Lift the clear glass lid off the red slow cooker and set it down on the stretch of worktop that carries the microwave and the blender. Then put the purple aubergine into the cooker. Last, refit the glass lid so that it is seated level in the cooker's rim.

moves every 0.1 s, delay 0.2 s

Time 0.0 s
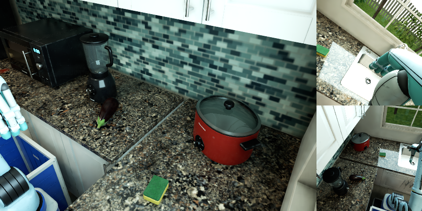C536 R405595368500600500581500441114t518487647i525624648m505625649r485625645l467623622e307604432

hold
R505501503500499500500t500503501i500496501m500496500r500496500l500497501
R514503507500498499500t500507501i500493501m500493500r500493500l500495503
R528505514500496498500t500510501i500491500m500490500r500491500l500493503
R541508521500493498500t500510500i500491500m500490500r500490500l500494503
R552509527500491497500t500510500i500491500m500490500r500490500l501495502
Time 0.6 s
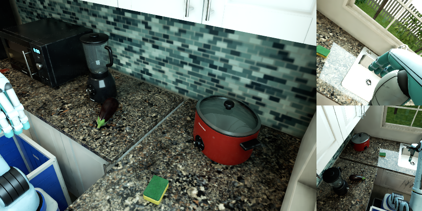C536 R408596369500600500582500442108t518493648i525617650m505619649r485619645l466619624e306603430

R559511530500490496500t500510500i500490500m500490500r500490500l501495502
R561511532500489496500t500503500i500499500m500499500r500495500l500494503
R563512533500489495500t500515500i500494500m500496500r500495500l500493503
R564512533500489495500t500501500i500498500r500498500
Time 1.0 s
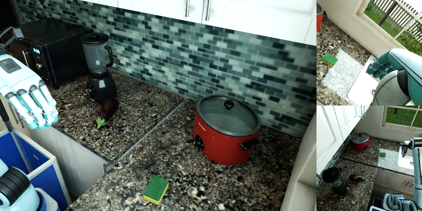C536 R425599377503600499587497450082t518506648i525605649m505606649r485606645l467611628e306601418

R563512533500489495500t500501500i500497500m500495500r500498500
R563511532500489495500t500507499i500496500r500499500
R563511532501489495500t501520498i500490499m500495499
R564512532501489495500t500501500i500499500m500499500
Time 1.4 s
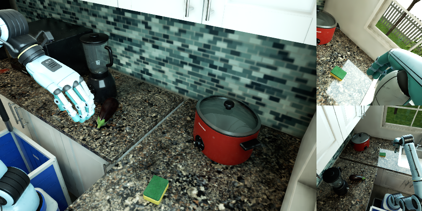C536 R446603388508600499592493462075t518510648i525603649m505603649r485603645l467605630e315598409

R564512532501489496500t500489500i500504500m500501500
R564512532500489496500
R564512532500489495500t500494500
R564512532500489495500
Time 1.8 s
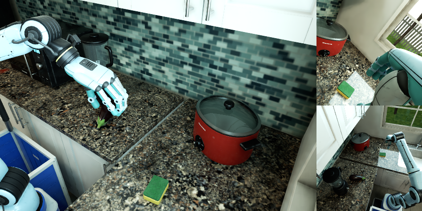C536 R467606398512599500596489474070t518513648i525601649m505601649r485603645l467605630e328596405

R564512531500490495500
R564511531500490495500
R564511531501490495500
R564511531501489495500
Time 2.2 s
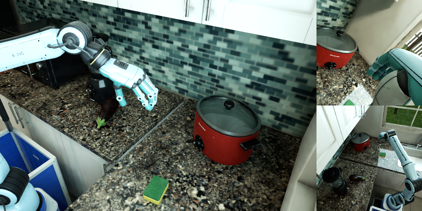C536 R489610408516599501598485485074t518510648i525601649m505602649r485603645l467605630e344595404

R564512530501489495500
R564512531500489495500
R564512531500489495500
R564512530500489495500
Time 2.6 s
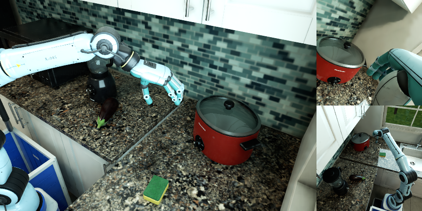C536 R510614418520598503598480498074t518510648i525601649m505602649r485603645l467605630e362596405

R564512530500489495500
R564511530500489495500
R564511530500489495500
R564511530501489495500
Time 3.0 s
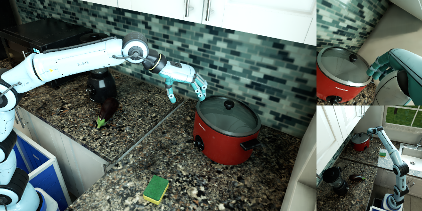C536 R531618429523597505597476510074t518510648i525601649m505602649r485603645l467605630e382600408

R565512530501489495500
R562512528501489495500
R558511526500488495500
R548508521500490495500
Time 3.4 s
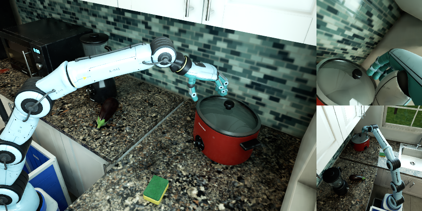C536 R552622439527596508593472522074t518510648i525601649m505602649r485603645l467605630e404609411

R537506516500492496500
R523503510
R512501504
R505500501501499499500
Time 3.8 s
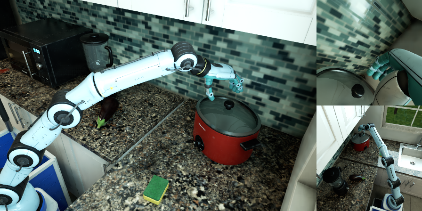C536 R568625446530595510589468533074t518510648i525601649m505602649r485603645l467605630e424622414

hold
hold
hold
hold
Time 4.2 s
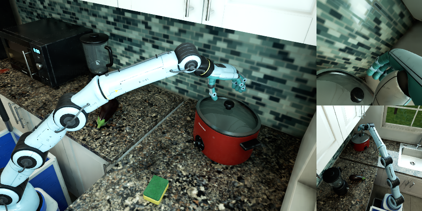C536 R570625447530595512588467534074t518510648i525601649m505602649r485603645l467605630e429626414

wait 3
R503505501t500502500i500498500m500498500r500498500
R507511503500500501500t500505500i500495500m500495500r500495500l500497500
R512520505t500505500i500495500r500495500l500493500
R514525506499501502500t500505500i500495500m500495500r500495500l500492499
R512527505t500504500i500496500m500495500r500495500l500498499
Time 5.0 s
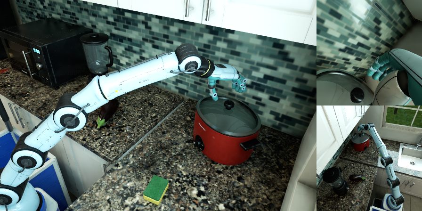C536 R570626447530595512588467533070t518512648i525599649m505599649r485601645l467604631e429626414

R509527504t500499500i500499500m500500501l500498500
R505522502t500508500i500495500m500498500l500499500
R503517502t500501500i500499500
R501511501t500503500i500498500
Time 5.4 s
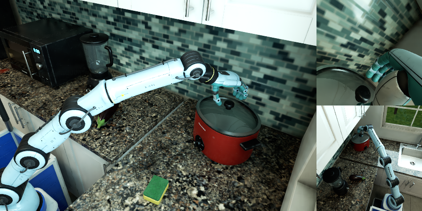C536 R574634449529595511589469533060t518516648i525594649m505594649r485594645l467597630e432629415

Rt500499500i500501500
hold
hold
hold
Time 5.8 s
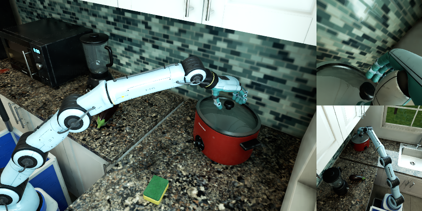C536 R575639449529595511589469533056t518519648i525592649m505593649r485594645l467596630e431629415

Rt500502500i500498500m500498500r500498500l500498500
Rt500505500i500495500m500495500r500495500l500495500
Ri500495500r500495500l500495500
Rt500504500i500495500m500495500r500495500l500495500
Rt500504500i500495500m500495500r500495500l500495500
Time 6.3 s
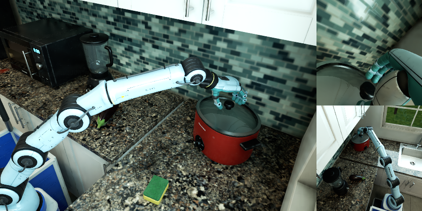C536 R575639449529595511589469533049t518522648i525589649m505589649r485590645l467592630e431628415

Rt500504500i500495500m500501500r500495500l500495500
Rt500504500i500501500m500501500r500495500l500495500
Rt499504500i500502500m500502500r500495500l500495500
Rt500505499i500495499m500498500l500497500
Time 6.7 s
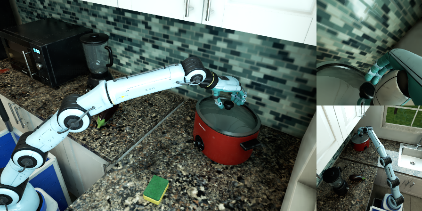C536 R575639449529595511589469533042t518527648i525584649m505587649r485584645l467586630e431628415

Rt501518496i500487498m500494499
Rt502529491i500482496m500491498
Rt502522493i499486497m500494498
R500498500t502524493i499484496m500492498r500498500l500498500
R500489500
R498479502500499500500t502525493
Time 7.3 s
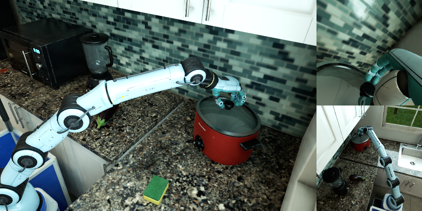C536 R575639449529595511589469533036t518531648i525584649m505586649r485580645l467582630e431628415

R486474513500496500500t502527492i499483496m500492498
R471475527500494499500t503531490i499481495m501491497
R458480539500491499500t503533489i499480495m501490497
R451485546500490500500t503534488i499478494m501489497r500499500l500499500
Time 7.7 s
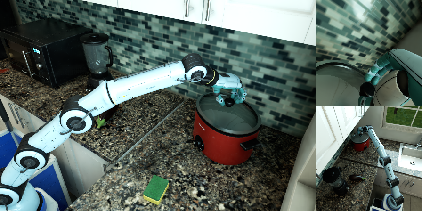C536 R575635450528595511589470534036t518531648i525583649m504586649r485578645l467580630e432630416

R448491549500489500500
R447494550500489500500
R446495550500489500500
R447496550500489500500
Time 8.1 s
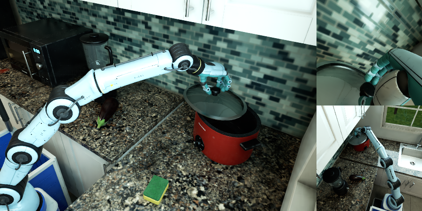C536 R561630464528595514585469543036t518531648i525583650m505585649r485577645l467580630e420620419

R447498550500488501500
R447500550500488501500
R447503550501488501500
R448508550501489500500
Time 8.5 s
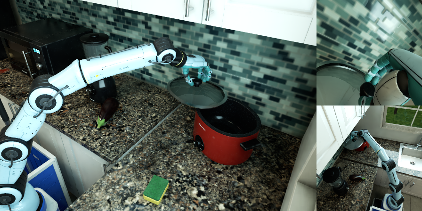C536 R543630482526595517578469554036t518531648i525583650m505586649r485577645l467579630e406612422

R449513549501489500500
R450519548500489500500
R451525546500489501500
R452530545500489501500
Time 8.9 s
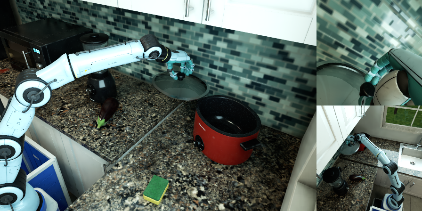C536 R527632499524595521571469563036t518531648i525583650m505586649r485577645l467579630e395607424

R454533544500489501500
R455535544500489500500
R456537544500489500500
R457539543501489500500
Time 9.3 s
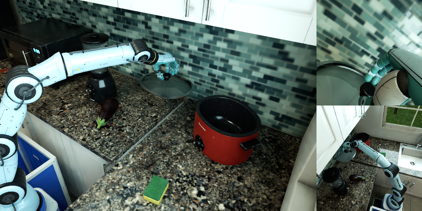C536 R511642514521595523563469572036t518531648i525583650m505586649r485577645l467579630e388605426

R459541542501489501500
R461543542500489501500
R465545540500489500500t505533488m500488496
R470546537500489500500
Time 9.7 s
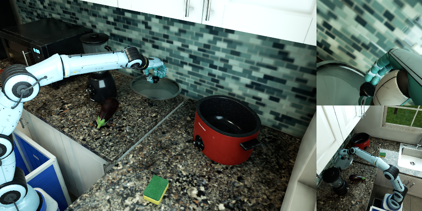C536 R497655529518595525553469579036t518531648i525583650m505586649r485577645l467579630e383606429

R479543529501491500500
R486538521501493500500
R493530512501495500500
R496525506
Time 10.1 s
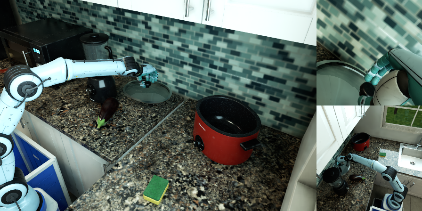C536 R487670542514595527543469585036t519531648i525583650m504585649r485577645l467579630e384609433

R498521503t502533489
R499518501
R500511500
R500505499
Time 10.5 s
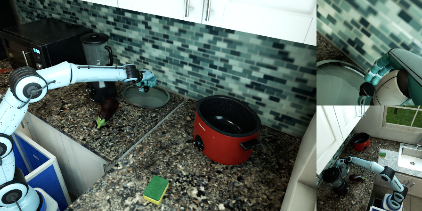C536 R485680546513595528540469586036t519531648i525583650m504585649r485577645l467579630e386612435

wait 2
R500502500t502525493i500483496m501492498
R500501500t500509498i500494499m500497499
Rt500499500i499500500m499500500
R499498500i499501500m500501500r500501500l500501500
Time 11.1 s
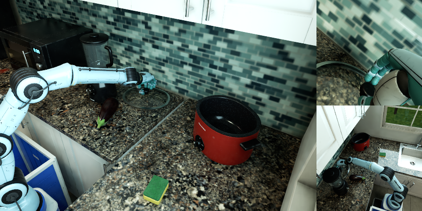C536 R485682546513595528540469586037t518530648i525583650m505586649r485577645l467579630e386612436

R499490500r500502500l500502500
R499480498500500501500t501500500i500501500m500501500r500502500l500502500
R499471493501503504500t500498500i500503500m500503500r500504500l500504500
R498467486501507507500t500493500i500506500m500506500r500508500l500509500
R493471478501512511500t499490500i500507500m500508500r500512500l500513500
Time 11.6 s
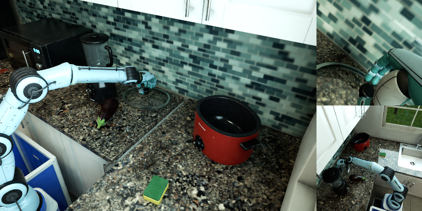C536 R485680545513595528540469586040t519529648i524585650m504587650r485579645l467581630e386612435

R488477471501515513500t500489500i501508500m500509500r500513500l501511500
R483484467501518513500t500490500i501509499m500510499r500513500l501511500
R479488466500519513500t500490500i500510499m501510499r500512500l500511500
R476492467498520512500t500490500i500510500m501511500r500511500l500510499
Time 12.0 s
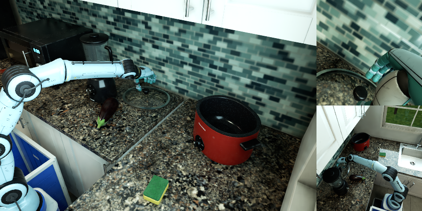C536 R483671539506596529552472581058t518519648i525593650m504596650r485591645l467594630e382607431

R475493468497520512500t500489500i500510500m500511500r500510500l500508498
R473494470496520511500t500489500i500510500m500511500r500510500l500509497
R473494472496520511500t500489500i500511500m500510500r500510500l500509496
R472495474495521510500t500491500i500509500m500508500r500509500l500508497
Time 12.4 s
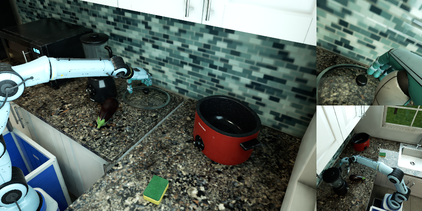C536 R475667529499596528572481567085t518506648i525607650m505610649r485607645l467608629e372602424

R473496476495521510500m500504500
R473496477495521510500i500501500m500501500
R474496479495521510500m500499500
R474497479495521510500m500498500
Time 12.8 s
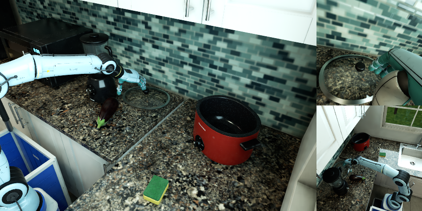C536 R465666520493596526587493548109t518493648i525619649m505621649r485618645l467618625e362599418

R474497480494521510500m500498500
R474498480494521510500
R474498481494521510500
R475497482495521509500
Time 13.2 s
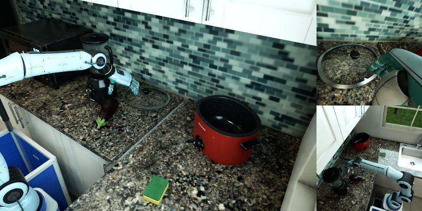C536 R456665513488596524596506526109t518493648i525619649m505619649r485619645l467619625e356597413

R476497483495520509500
R479498485495519509500
R482499487496517508500
R486499491497513506500
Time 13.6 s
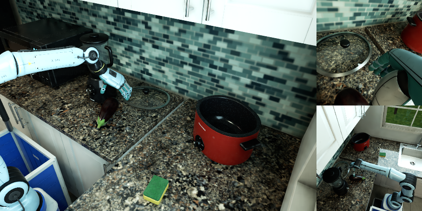C536 R448664507483596523599517502109t518493648i525619649m505619649r485619645l467619625e352596411

R489499493497510505500
hold
hold
hold
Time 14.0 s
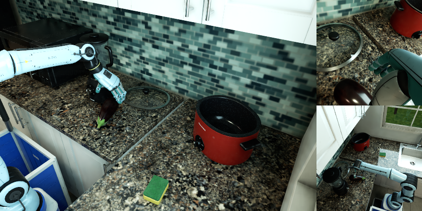C536 R443664503480595523596524484109t518493648i525619649m505619649r485619645l467619625e351596410

hold
hold
hold
hold
R500501500
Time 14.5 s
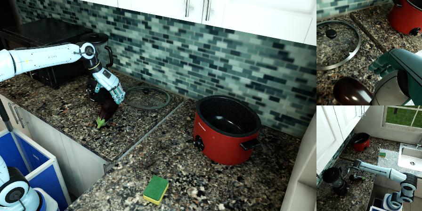C536 R442663503479595522595525482109t518493648i525619649m505619649r485619645l467619625e352596410

hold
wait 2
R498510501t500501500i500499500m500498500r500499500l500503499
R497522503500501500500t500502500i500498500m499500500r500497500l499500500
R495535504t500509502i500496501m500498500l500496502
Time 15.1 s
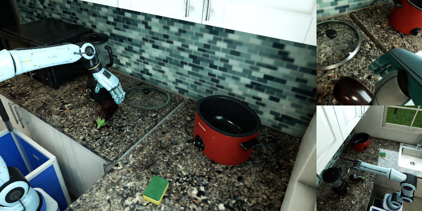C536 R442664503479595522595525482108t518493648i525619649m505619649r485619645l467619624e352596410

R495542505500502500500t500500499i500500499r500500499l500499500
R495542504t500499500i500501500m501500500r500499500l500499500
R495538504t500512501i500494501m500496500l500501500
R496531504t500500499i500498500m500499500
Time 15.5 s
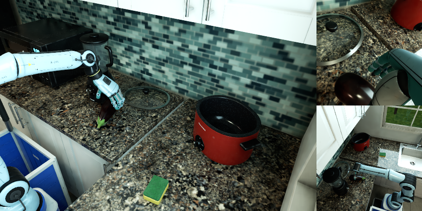C536 R440675504479595522595525480102t518497649i525616649m505617649r485617644l467615627e352597411

R496525503t500504500i500498500m500498500
R497517502t500513500i500493500m500495500
Rt500496499i500501499m499500500
Rt500491499i500504499m500502500
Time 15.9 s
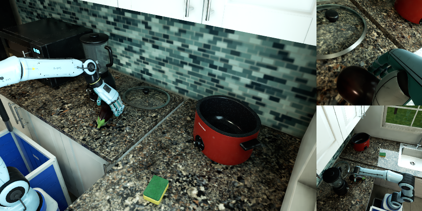C536 R439685505479595522595525480095t518502649i525613650m505615649r485615645l467616626e354598413

R500501500
hold
hold
Rt500503500i500496500m500496500r500497500
Rt500504500i500494500m500495500r500496500l500499501
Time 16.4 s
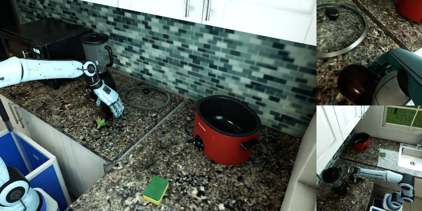C536 R439687505479595522595525480101t518497648i525615649m505615649r485615645l467616626e354598413

Rt500504500i500494500m500495500r500496500
Rt500504500i500494500m500495500r500496500l500497501
Rt500504500i500494500m500495500r500496500l500496502
Rt500504500i500494500m500495500r500496500l500495502
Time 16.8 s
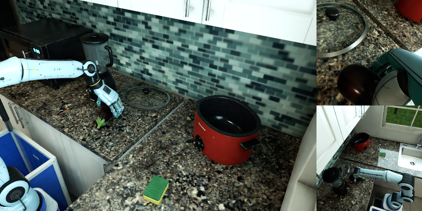C536 R439687505479595522595525480091t518501648i525608649m505610649r485611645l467613627e354598413

Rt500503500i500494500m500495500r500496500l500495501
Rt500503500i500494500m500495500r500495500l500496501
Rt500504500i500495500m500495500r500495500l500495500
Rt500499500i500499500m500495500r500495500l500495500
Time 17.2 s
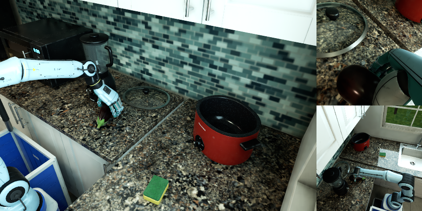C536 R439687505479595522595525480079t518505648i525600649m505603649r485606645l468605630e354598413

Rm500495500r500495500l500495500
Rm500499500r500495500l500495500
Rt500507500i500497500r500494500
Rt500514500i500494500m500499500
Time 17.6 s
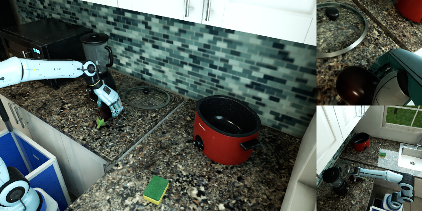C536 R439687505479595522595525480077t518504648i525599649m505598649r486599645l468599630e354598413

Rt501518499i500491499m500497499
Ri500491500m500496499
R500494500t501517499i500489499m500493499r500497500l500498500
R501484500i500488499
R506471498501498498500
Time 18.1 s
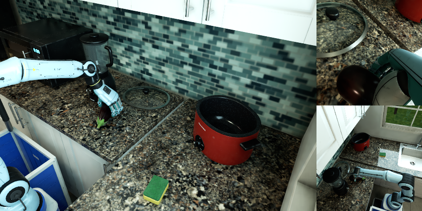C536 R439687505479595522595525480072t518509648i525598649m505599649r486595645l468596630e354598413

R515458494501496496500r500497499
R527451489501494493500
R539451484500493492500
R549457481500493492500
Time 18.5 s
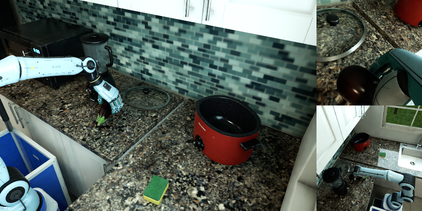C536 R441680505480595523595524482071t518509648i525597649m505598649r485593645l468594630e353597412

R555463479499493492500
R559468478499493492500
R561471478499493491500
R562473477500493491500
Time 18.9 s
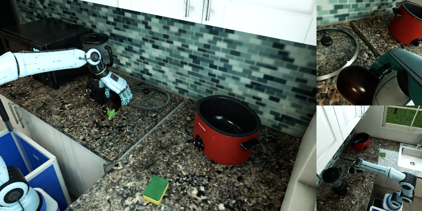C536 R455665499487597521598516490070t518509648i525597649m505597649r485593644l468594630e354597411

R562475477499494492500
R562475477500494492500
R562476477499494492500
R563476477499493492500
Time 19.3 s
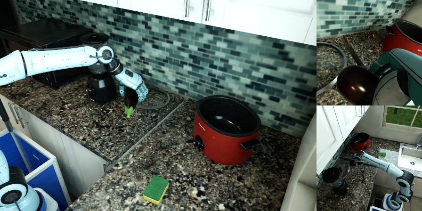C536 R476656491494598520600507498070t518509648i525597649m505597649r485593644l468594630e360597414

R563477477499493492500
R563478477500494492500
R563478477500494492500
R563479477500494492500
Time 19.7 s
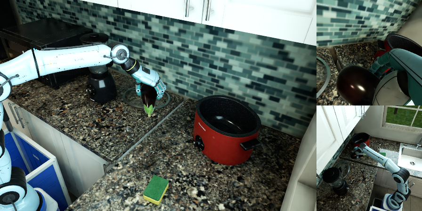C536 R497649483500598518600499506070t518509648i525597649m505597649r485593644l468594630e370598417

R564480477499493492500
R564480476500493492500
R564482476500493492500t499516499i499490499
R564484476500494492500
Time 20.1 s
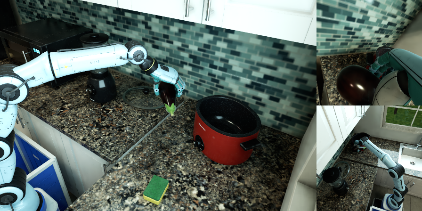C536 R518642475507598518599491513070t518509648i525597649m505597649r485593644l468594630e383602418

R564486476500494492500
R565490476501493492500
R566494476502493492500
R564496476502493492500
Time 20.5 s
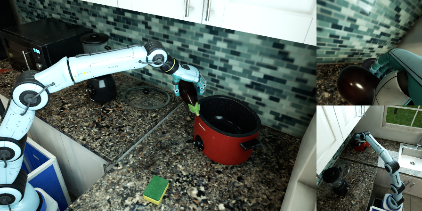C536 R539636467513597518596483521070t518509648i525597649m505597649r485593644l468594630e400608419

R559499477502493492500
R550499481502494493500
R538500486502495494500
R524499491501497496500
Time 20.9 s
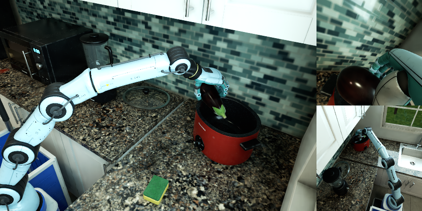C536 R560635459519596521592475529070t518509648i525597649m505597649r485593644l468594630e420619417

R513499495
hold
hold
hold
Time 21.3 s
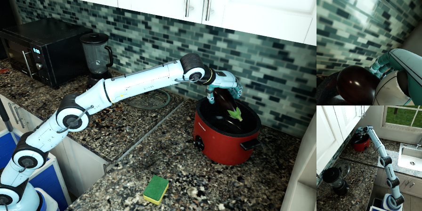C536 R571635455523595523590470533070t518509648i525597649m505597649r485593644l468594630e430628415

R499499500
R499500500
R501507501499500501500
R503516501499500502500
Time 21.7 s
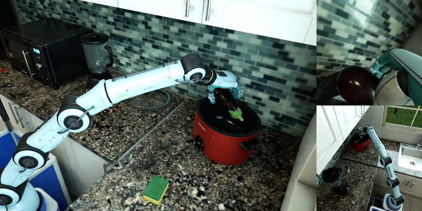C536 R571635455523594523590470533070t518509648i525597649m505597649r485593644l468594630e431628415

R505528502498500504500
R507537503498500505500
R508542503498500506500
R508544502498500506500
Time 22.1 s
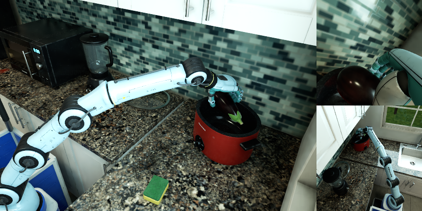C536 R572641456521595522590473533070t518509648i525597649m505597649r485593644l468594630e432629415

R506544501498500506500
R503544500498499506500
R501542499498499505500
R500538499497500505500
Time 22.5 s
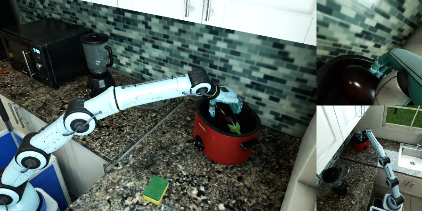C536 R574656456514597520592480533070t518509648i525597649m505597649r485593644l468594630e435633416

R500530499498500503500
R500525499
R499519499
R499514499
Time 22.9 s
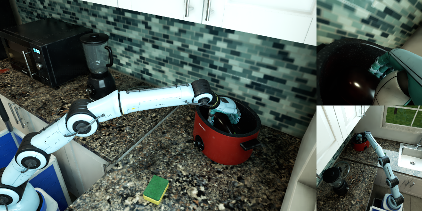C536 R574669456509598518593486534070t518509648i525597649m505597649r485593644l468594630e436635417

hold
R500503500
R500502500
hold
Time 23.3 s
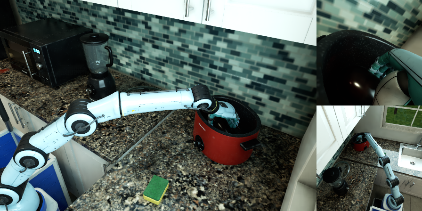C536 R574673456509598518593485535070t518509648i525597649m505597649r485593644l468594630e435634416

hold
Rt500508500i500495500m500497500r500499500
R500501500t500499500i500499500m500499500r500500501
R500500500i500501500m500501500r500501500l500501500
R500498500
R500490500t500501500i500501500m500501500r500501499l500502500
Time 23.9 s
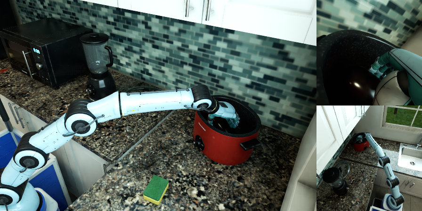C536 R574673456509598517593485535073t518507648i525597649m505597649r485593645l468594630e435634416

R500479500t500499500i500501500m500501500r500502500l500502500
R499462502500498498500t500496500i500505500m500506500r500505500l500505500
R497450505501496496500t500493500i500511500m500510500r500512500l501509500
R493443511501494493500i500510500m500510500r500515500l500511499
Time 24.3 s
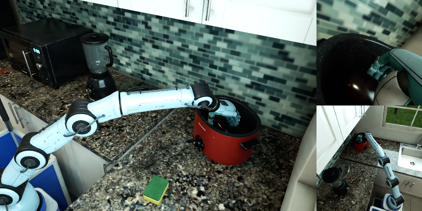C536 R574669456509598517593485535076t518506648i525600649m505599649r485595644l468597630e436635417

R487440517501492491500t500498500
R478443525500490491500t500501500l499506498
R471450531500489492500
R462463539500488494500
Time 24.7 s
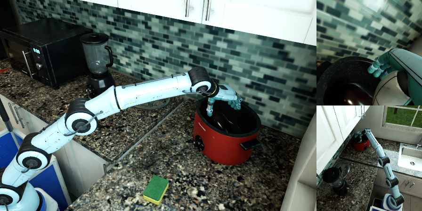C536 R572651460515597519589478541093t517500648i525610649m505610649r485611644l467609629e436634417

R456477543500488496500
R451491545499489497500
R449502545499489498500
R448509544499489499500
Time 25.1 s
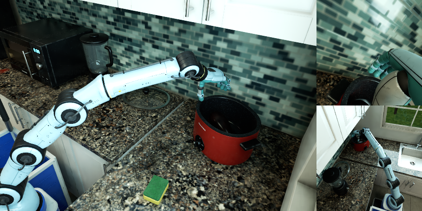C536 R560639473519596521581473552092t517501648i525610649m505610649r485611644l467612628e427626420

R448514543500489499500
R449517543500490499500
R449518543500490499500
R449519543500490500500
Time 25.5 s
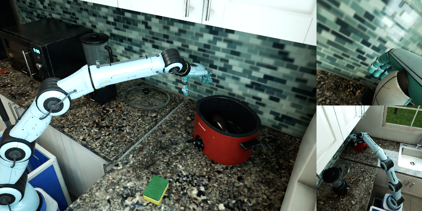C536 R544642488519596522573472562092t517501648i525610649m505610649r485611644l467612628e413616423

R449520542500490500500
R449521542500490500500
R449521542500490499500
R449522542500490499500e475489505
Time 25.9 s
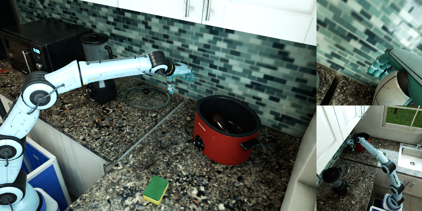C536 R527649502517596523565471570092t517501648i525610649m505610649r485611644l467612628e401611425

R450522542500490499500
R450521542500490499500
R450522542500490499500
R449521542500490500500
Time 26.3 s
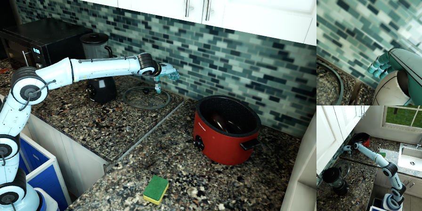C536 R511656517516595525557470577092t517501648i525610649m505610649r485611644l467612628e392607427

R450522541500490500500
R453519538501490499500
R458519534501490499500
R467514527501492499500
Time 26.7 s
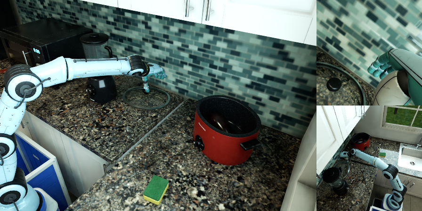C536 R495663531514595526547470583092t517501648i525610649m505610649r485611644l467612628e386606429

R476511520500494500500
R487505511
R494502505
hold
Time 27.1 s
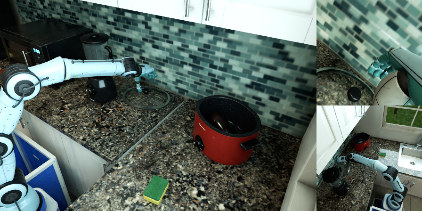C536 R484668540513595528539469587092t517501648i525610649m505610649r485611644l467612628e383606431

hold
hold
R502508505t500503500i500497500m500498500r500498500l500498501
R503518509t500506500i500494500m500495500r500494500l501495502
R504528513500501500500t500509500i500491500m500492500r500491500l501493502
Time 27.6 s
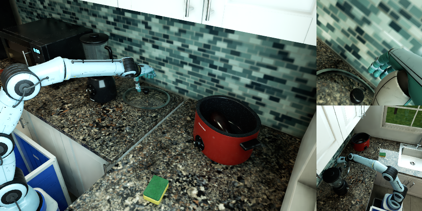C536 R483668541513595528539469587092t517501648i525610649m505610649r485611644l467612628e383606432

R503532512t500510500i500490500m500490500r500490500l500491501
R502531509t500511500i500489500m500490500r500490500l500491500
R501526506t500504500i500495500m500495500r500495500l500496500
R501517503t500503500i500496500m500495500r500495500l500496500
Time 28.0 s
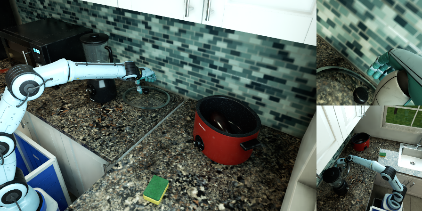C536 R485675544513595528540469587074t518510648i525600649m505602649r485602644l468603630e385609434

Rt500503500m500496500
Rt500502500m500499500
Rt501507500i500495500m500498500
Rt500501500i500499500m500499500
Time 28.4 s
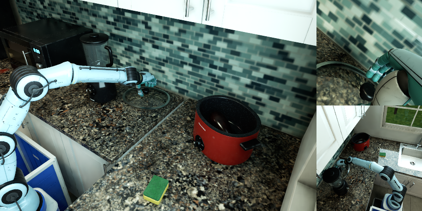C536 R485682546513595528540469586060t518516648i525594649m505594649r485594644l467596630e387610436

Ri500501500
Rt500501500i500498500m500497500r500497500l500497500
Rt500504500i500496500m500495500r500495500l500495500
Rt500505500i500496500m500495500l500495500
Rt500504500i500496500m500495500r500495500l500495500
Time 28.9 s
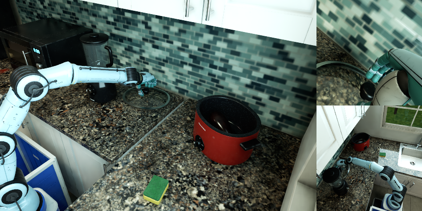C536 R485683546513595528540469586055t518519648i525591649m505592649r485593644l467595630e387611436

Rt500504500i500496500m500495500r500495500l500495500
Rt500504500i500496500m500499500r500495500l500495500
Rt500504500i500496500r500496500l500495500
Rt500504500i500496500r500496500l500495500
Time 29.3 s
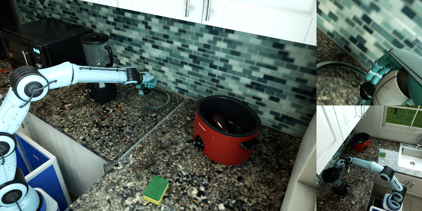C536 R485682546513595528540469586044t518525648i525586649m505586650r485586644l467588630e387611436

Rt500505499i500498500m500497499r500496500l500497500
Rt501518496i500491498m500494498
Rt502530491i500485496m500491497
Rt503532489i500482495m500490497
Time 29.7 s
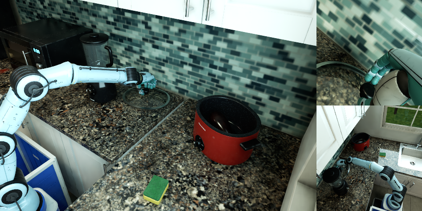C536 R485682546513595528540469586040t518528648i525583649m505586649r485580644l467582630e387610436

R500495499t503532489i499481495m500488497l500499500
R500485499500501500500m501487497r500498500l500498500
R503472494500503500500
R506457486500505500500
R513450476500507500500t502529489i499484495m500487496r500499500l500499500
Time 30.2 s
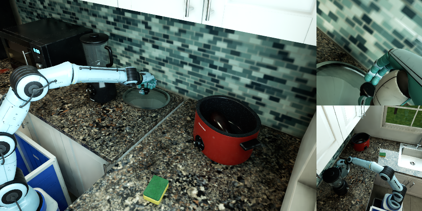C536 R485682545513595528540469586036t518531648i525583649m504585649r485579644l467581630e387610436

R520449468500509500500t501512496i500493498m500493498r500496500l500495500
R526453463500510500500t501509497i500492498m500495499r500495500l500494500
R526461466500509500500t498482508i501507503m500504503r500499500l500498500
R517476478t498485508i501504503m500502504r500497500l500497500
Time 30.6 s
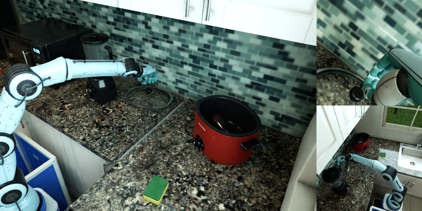C536 R488667539515595527546469583000t520556640i524568646m505571646r485576644l467578630e384606432

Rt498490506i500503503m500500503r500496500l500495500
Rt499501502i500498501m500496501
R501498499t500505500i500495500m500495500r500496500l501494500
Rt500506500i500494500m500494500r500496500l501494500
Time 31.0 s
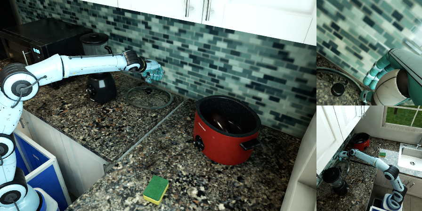C536 R495657530516595526552469580012t518542648i525572649m505572649r485571644l467573630e383605429

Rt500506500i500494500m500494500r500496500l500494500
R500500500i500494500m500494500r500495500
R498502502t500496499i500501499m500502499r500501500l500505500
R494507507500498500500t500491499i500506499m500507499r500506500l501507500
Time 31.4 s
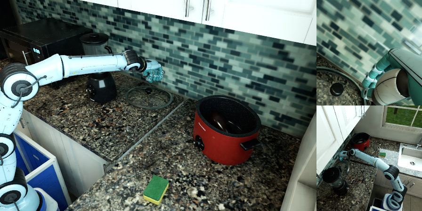C536 R495657530517595526552469579000t518549649i525566650m505565650r485566644l467565630e383605429

R489515515500495500500t500489500i500510500m500511500r500510500l500507500
R483523523500492500500t500488500i500511500m500511500r500510500l499511500
R480528527500491500500t500489500i500510500m500511500r500511500l500512500
R482525524500491500500t500489500i500510500m500511500r500511500l500513500
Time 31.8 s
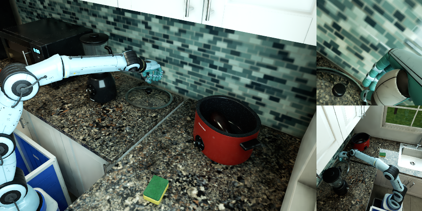C536 R494659532516595526551469580011t518542648i525570649m505570649r485571644l467571630e383605429

R486518518500493500500t500489500i500511500m500511500r500511500l501512500
R492511510t500489500i500511500m500510500r500511500l500512500
R496505505t500489500i500511500m500510500r500510500l500511500
R499501501t500489500i500510500m500510500r500510500l500508500
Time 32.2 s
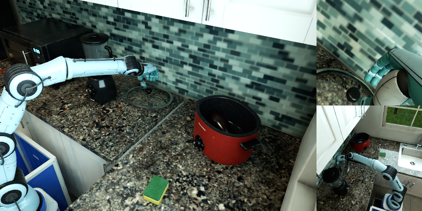C536 R488667540514595527543469585039t518528648i525584649m505585649r485585644l467587630e384607432

Rt500489500i500510500m500511500r500510500l500510500
Ri500507500
Rr500504500
Rt500504500i500499500m500499500r500499500
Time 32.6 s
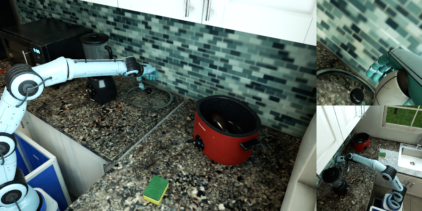C536 R487668541513595528541469586067t517514648i525598649m505598649r485599645l467601631e385607433

R501506503t500506500i500495500m500495500r500495500l500497500
R503515508i500494500l500493500
R504525511t500504500i500495500m500495500r500495500l500495499
R504531512t500503500i500496500m500495500r500496500
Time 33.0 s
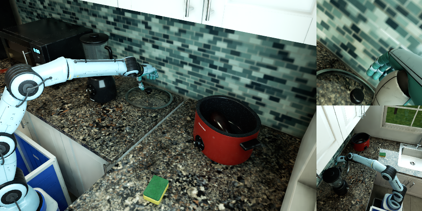C536 R487668542513595528541469586068t518514648i525599649m505600649r485600645l467604631e385607433

R503532510t500505500m500499500l500498500
R502529507t500499500i500500501m499500500r500499500l500499500
R501520504t500501500i500499500m500499500r500499500l500498500
Rt500499500i500499500
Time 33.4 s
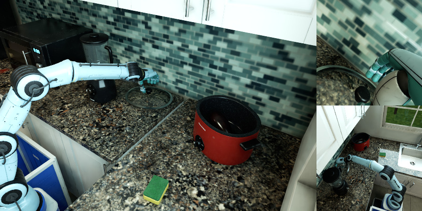C536 R489677545513595528541469586058t518519648i525593649m505594649r485594645l467598630e388610436

hold
hold
hold
Rt500502500i500497500m500498500r500498500l500497500
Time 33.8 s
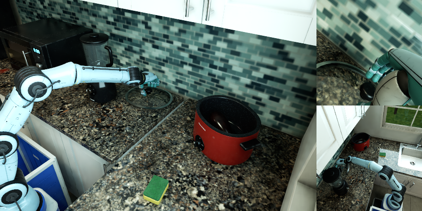C536 R489683546513595528541469586057t518518648i525593649m505593649r485593645l467596630e389612437

Rt500505500i500495500m500495500r500495500l500495500
Ri500495500r500495500l500494500
Rt500504500i500494500m500495500r500495500l500494500
Rt500504500i500494500m500495500r500495500l500495500
Rt500504500i500494500m500495500r500495500l500495500
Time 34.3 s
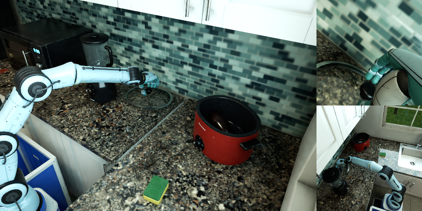C536 R489683546513595528541469586048t518523648i525587649m505589649r485589645l467590630e389612437

Rt500504500i500499500m500501500r500495500l500495500
Rt500505500i500501500r500495500l500495500
Rt501508498i500494498m500497499r500495500
Rt502520495i499486497m500492499
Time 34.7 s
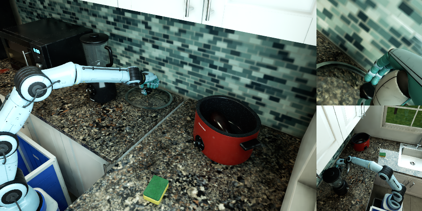C536 R489682546513595528541469586041t518526648i525583650m505586649r485582645l467583630e389612437

Rt502523493i499485496m500492498
Rt502523494m500492498l501499500
R500496499i500485497r500499500l501498500
R500487498
R501474495501502500500
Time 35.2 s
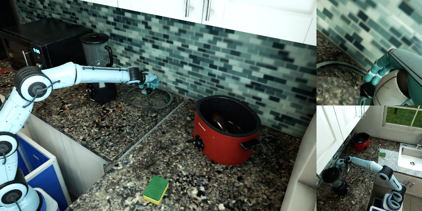C536 R489683546513595528541469586036t518529648i525582649m505585649r485578645l467580630e389612437

R505458486501505499500t502526493i499485496m500492498
R510446476500508499500t502530491i499483495m501491497
R517443466500509499500t503533489i498481494m501490497
R524444460500510500500
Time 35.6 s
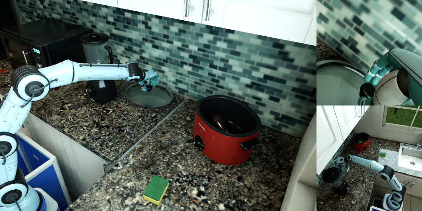C536 R490674544514595528544469584036t518529648i526581650m504584649r485577645l468579630e388610436

R531448457500511500500t503535489i499479494m500488497r500498500l500498500
R535451456500511500500i499479494
R538454456499511500500
R540455455499511500500
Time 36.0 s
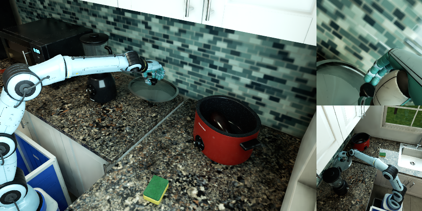C536 R498657531517595526553469579035t518530648i526581650m504584650r485576645l468578630e385606430

R541457455499511500500
R542459454500511499500
R544463454500511499500
R546467453500511499500
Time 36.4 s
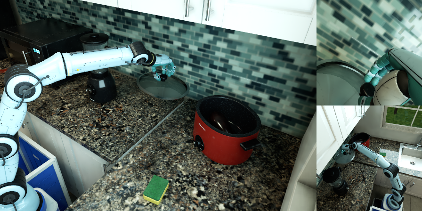C536 R511643516520595523563469572035t518530648i525581650m504584650r485575645l468577630e387605427

R548472452500511499500t502533488m501487495
R549478450500511500500
R550485449499510500500
R552490448499510499500
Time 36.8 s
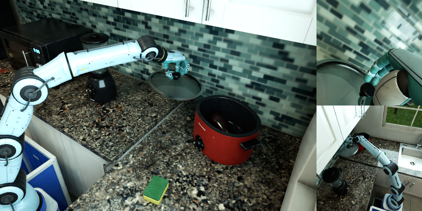C536 R526632500523595521571469563035t518530648i525581650m504584650r485575645l468577630e394606425

R552494448500511499500
R552497448500511499500
R552499449500511499500
R552500449500511499500
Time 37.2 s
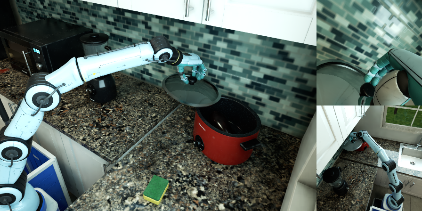C536 R543630482525595518578469555035t518530648i525581650m504584649r485575645l468577630e405611422

R552502449500511500500
R551502450500511500500
R548504452499511499500
R543504457499510499500
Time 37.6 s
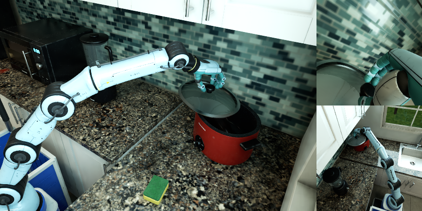C536 R560630465527595515584469545035t518530648i525581650m504584649r485575645l468577630e418618419

R533503467499509499500
R523502477
R513501488
hold
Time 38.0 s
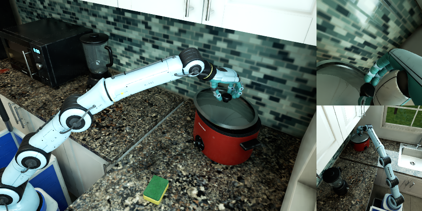C536 R573632451528595512588469535035t518530648i525581650m504584649r485575645l468577630e432629416

R501499499500501500500
hold
hold
R499502501498500499500
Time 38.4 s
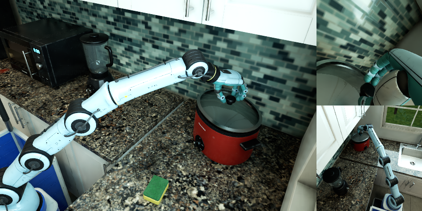C536 R576632449529595511589469534035t518530648i525581650m504584649r485575645l468577630e436633416

R498505502495499498500
R498508503494499498500
R498508503495500498500
R499509501
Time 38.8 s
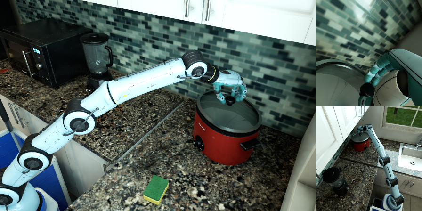C536 R576634449529595508589469535035t518530648i525581650m504584649r485575645l468577630e435632416

R499509501
R499509500
R499509500
R499506500
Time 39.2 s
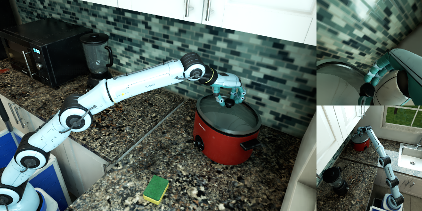C536 R575637450531595505588470535035t518530648i525581650m504584649r485575645l468577630e432629417

hold
hold
hold
Rt500517496i499489498m501493498
Rt500499500i500499500m500499500
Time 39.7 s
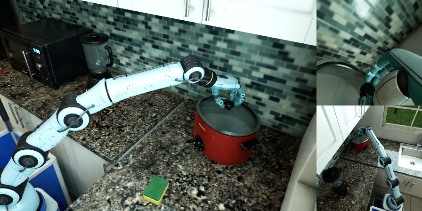C536 R575639450531595505588469535035t518530648i525581650m504585649r485575645l468577630e430628417

R500500500i500501500m500501500r500501500l500501500
R500498500
R498491499t500501500i500501500m500501500r500502500l500502500
R495482498500500499500t500500499m500501500r500502500l500502500
R486471494t500496500i500505500m500504500r500505500l500505500
R476466489t500492500i500507499m500507499r500512500l500512500
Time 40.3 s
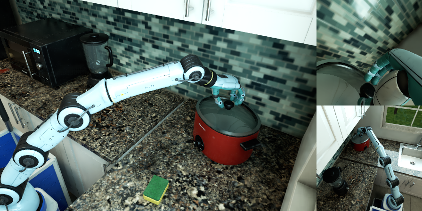C536 R575639450531595505588470535039t518528648i526583650m504586650r485576645l468578630e430628417

R463467483t500491500i499509499m501509499r500515500l500514500
R454471479t500490500i499509500m501510500r500513500l500514500
R451477479t500490500i500510500m501510500r500512500l500509500
R454482480t500490500i500510500m500510500r500511500l500510500
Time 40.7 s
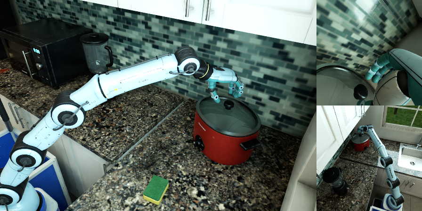C536 R569629447532595505588469535053t518521648i525590649m504593649r485589645l467590630e425623415

R464486485499500501500t500490500i500510500m500510500r500511500l500511499
R474491489m500506500
R485495494m500502500
R493498496500500501500m500499500
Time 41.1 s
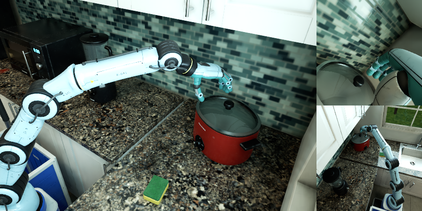C536 R554622441532595505588468535079t518508648i525603649m505607649r485604645l467606630e407611411

Rm500498500
Rm500498500
hold
hold
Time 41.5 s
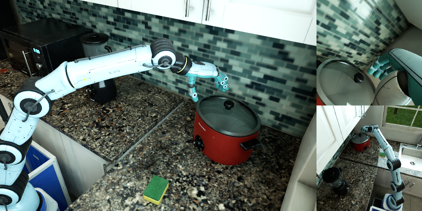C536 R550621439531595505588469536085t518505648i525606650m505608649r485607645l467609629e404609410

hold
hold
hold
hold
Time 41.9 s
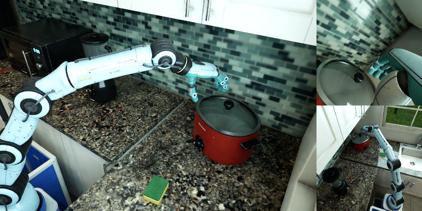C536 R550621439531595505588469536085t518504648i525606650m505607649r485607645l467609629e404609410

hold
hold
hold
hold
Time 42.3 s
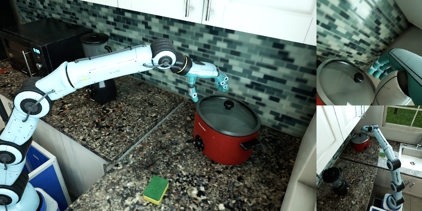C536 R550621439531595505588469536085t518504648i525606650m505607649r485607645l467609629e404609410

done
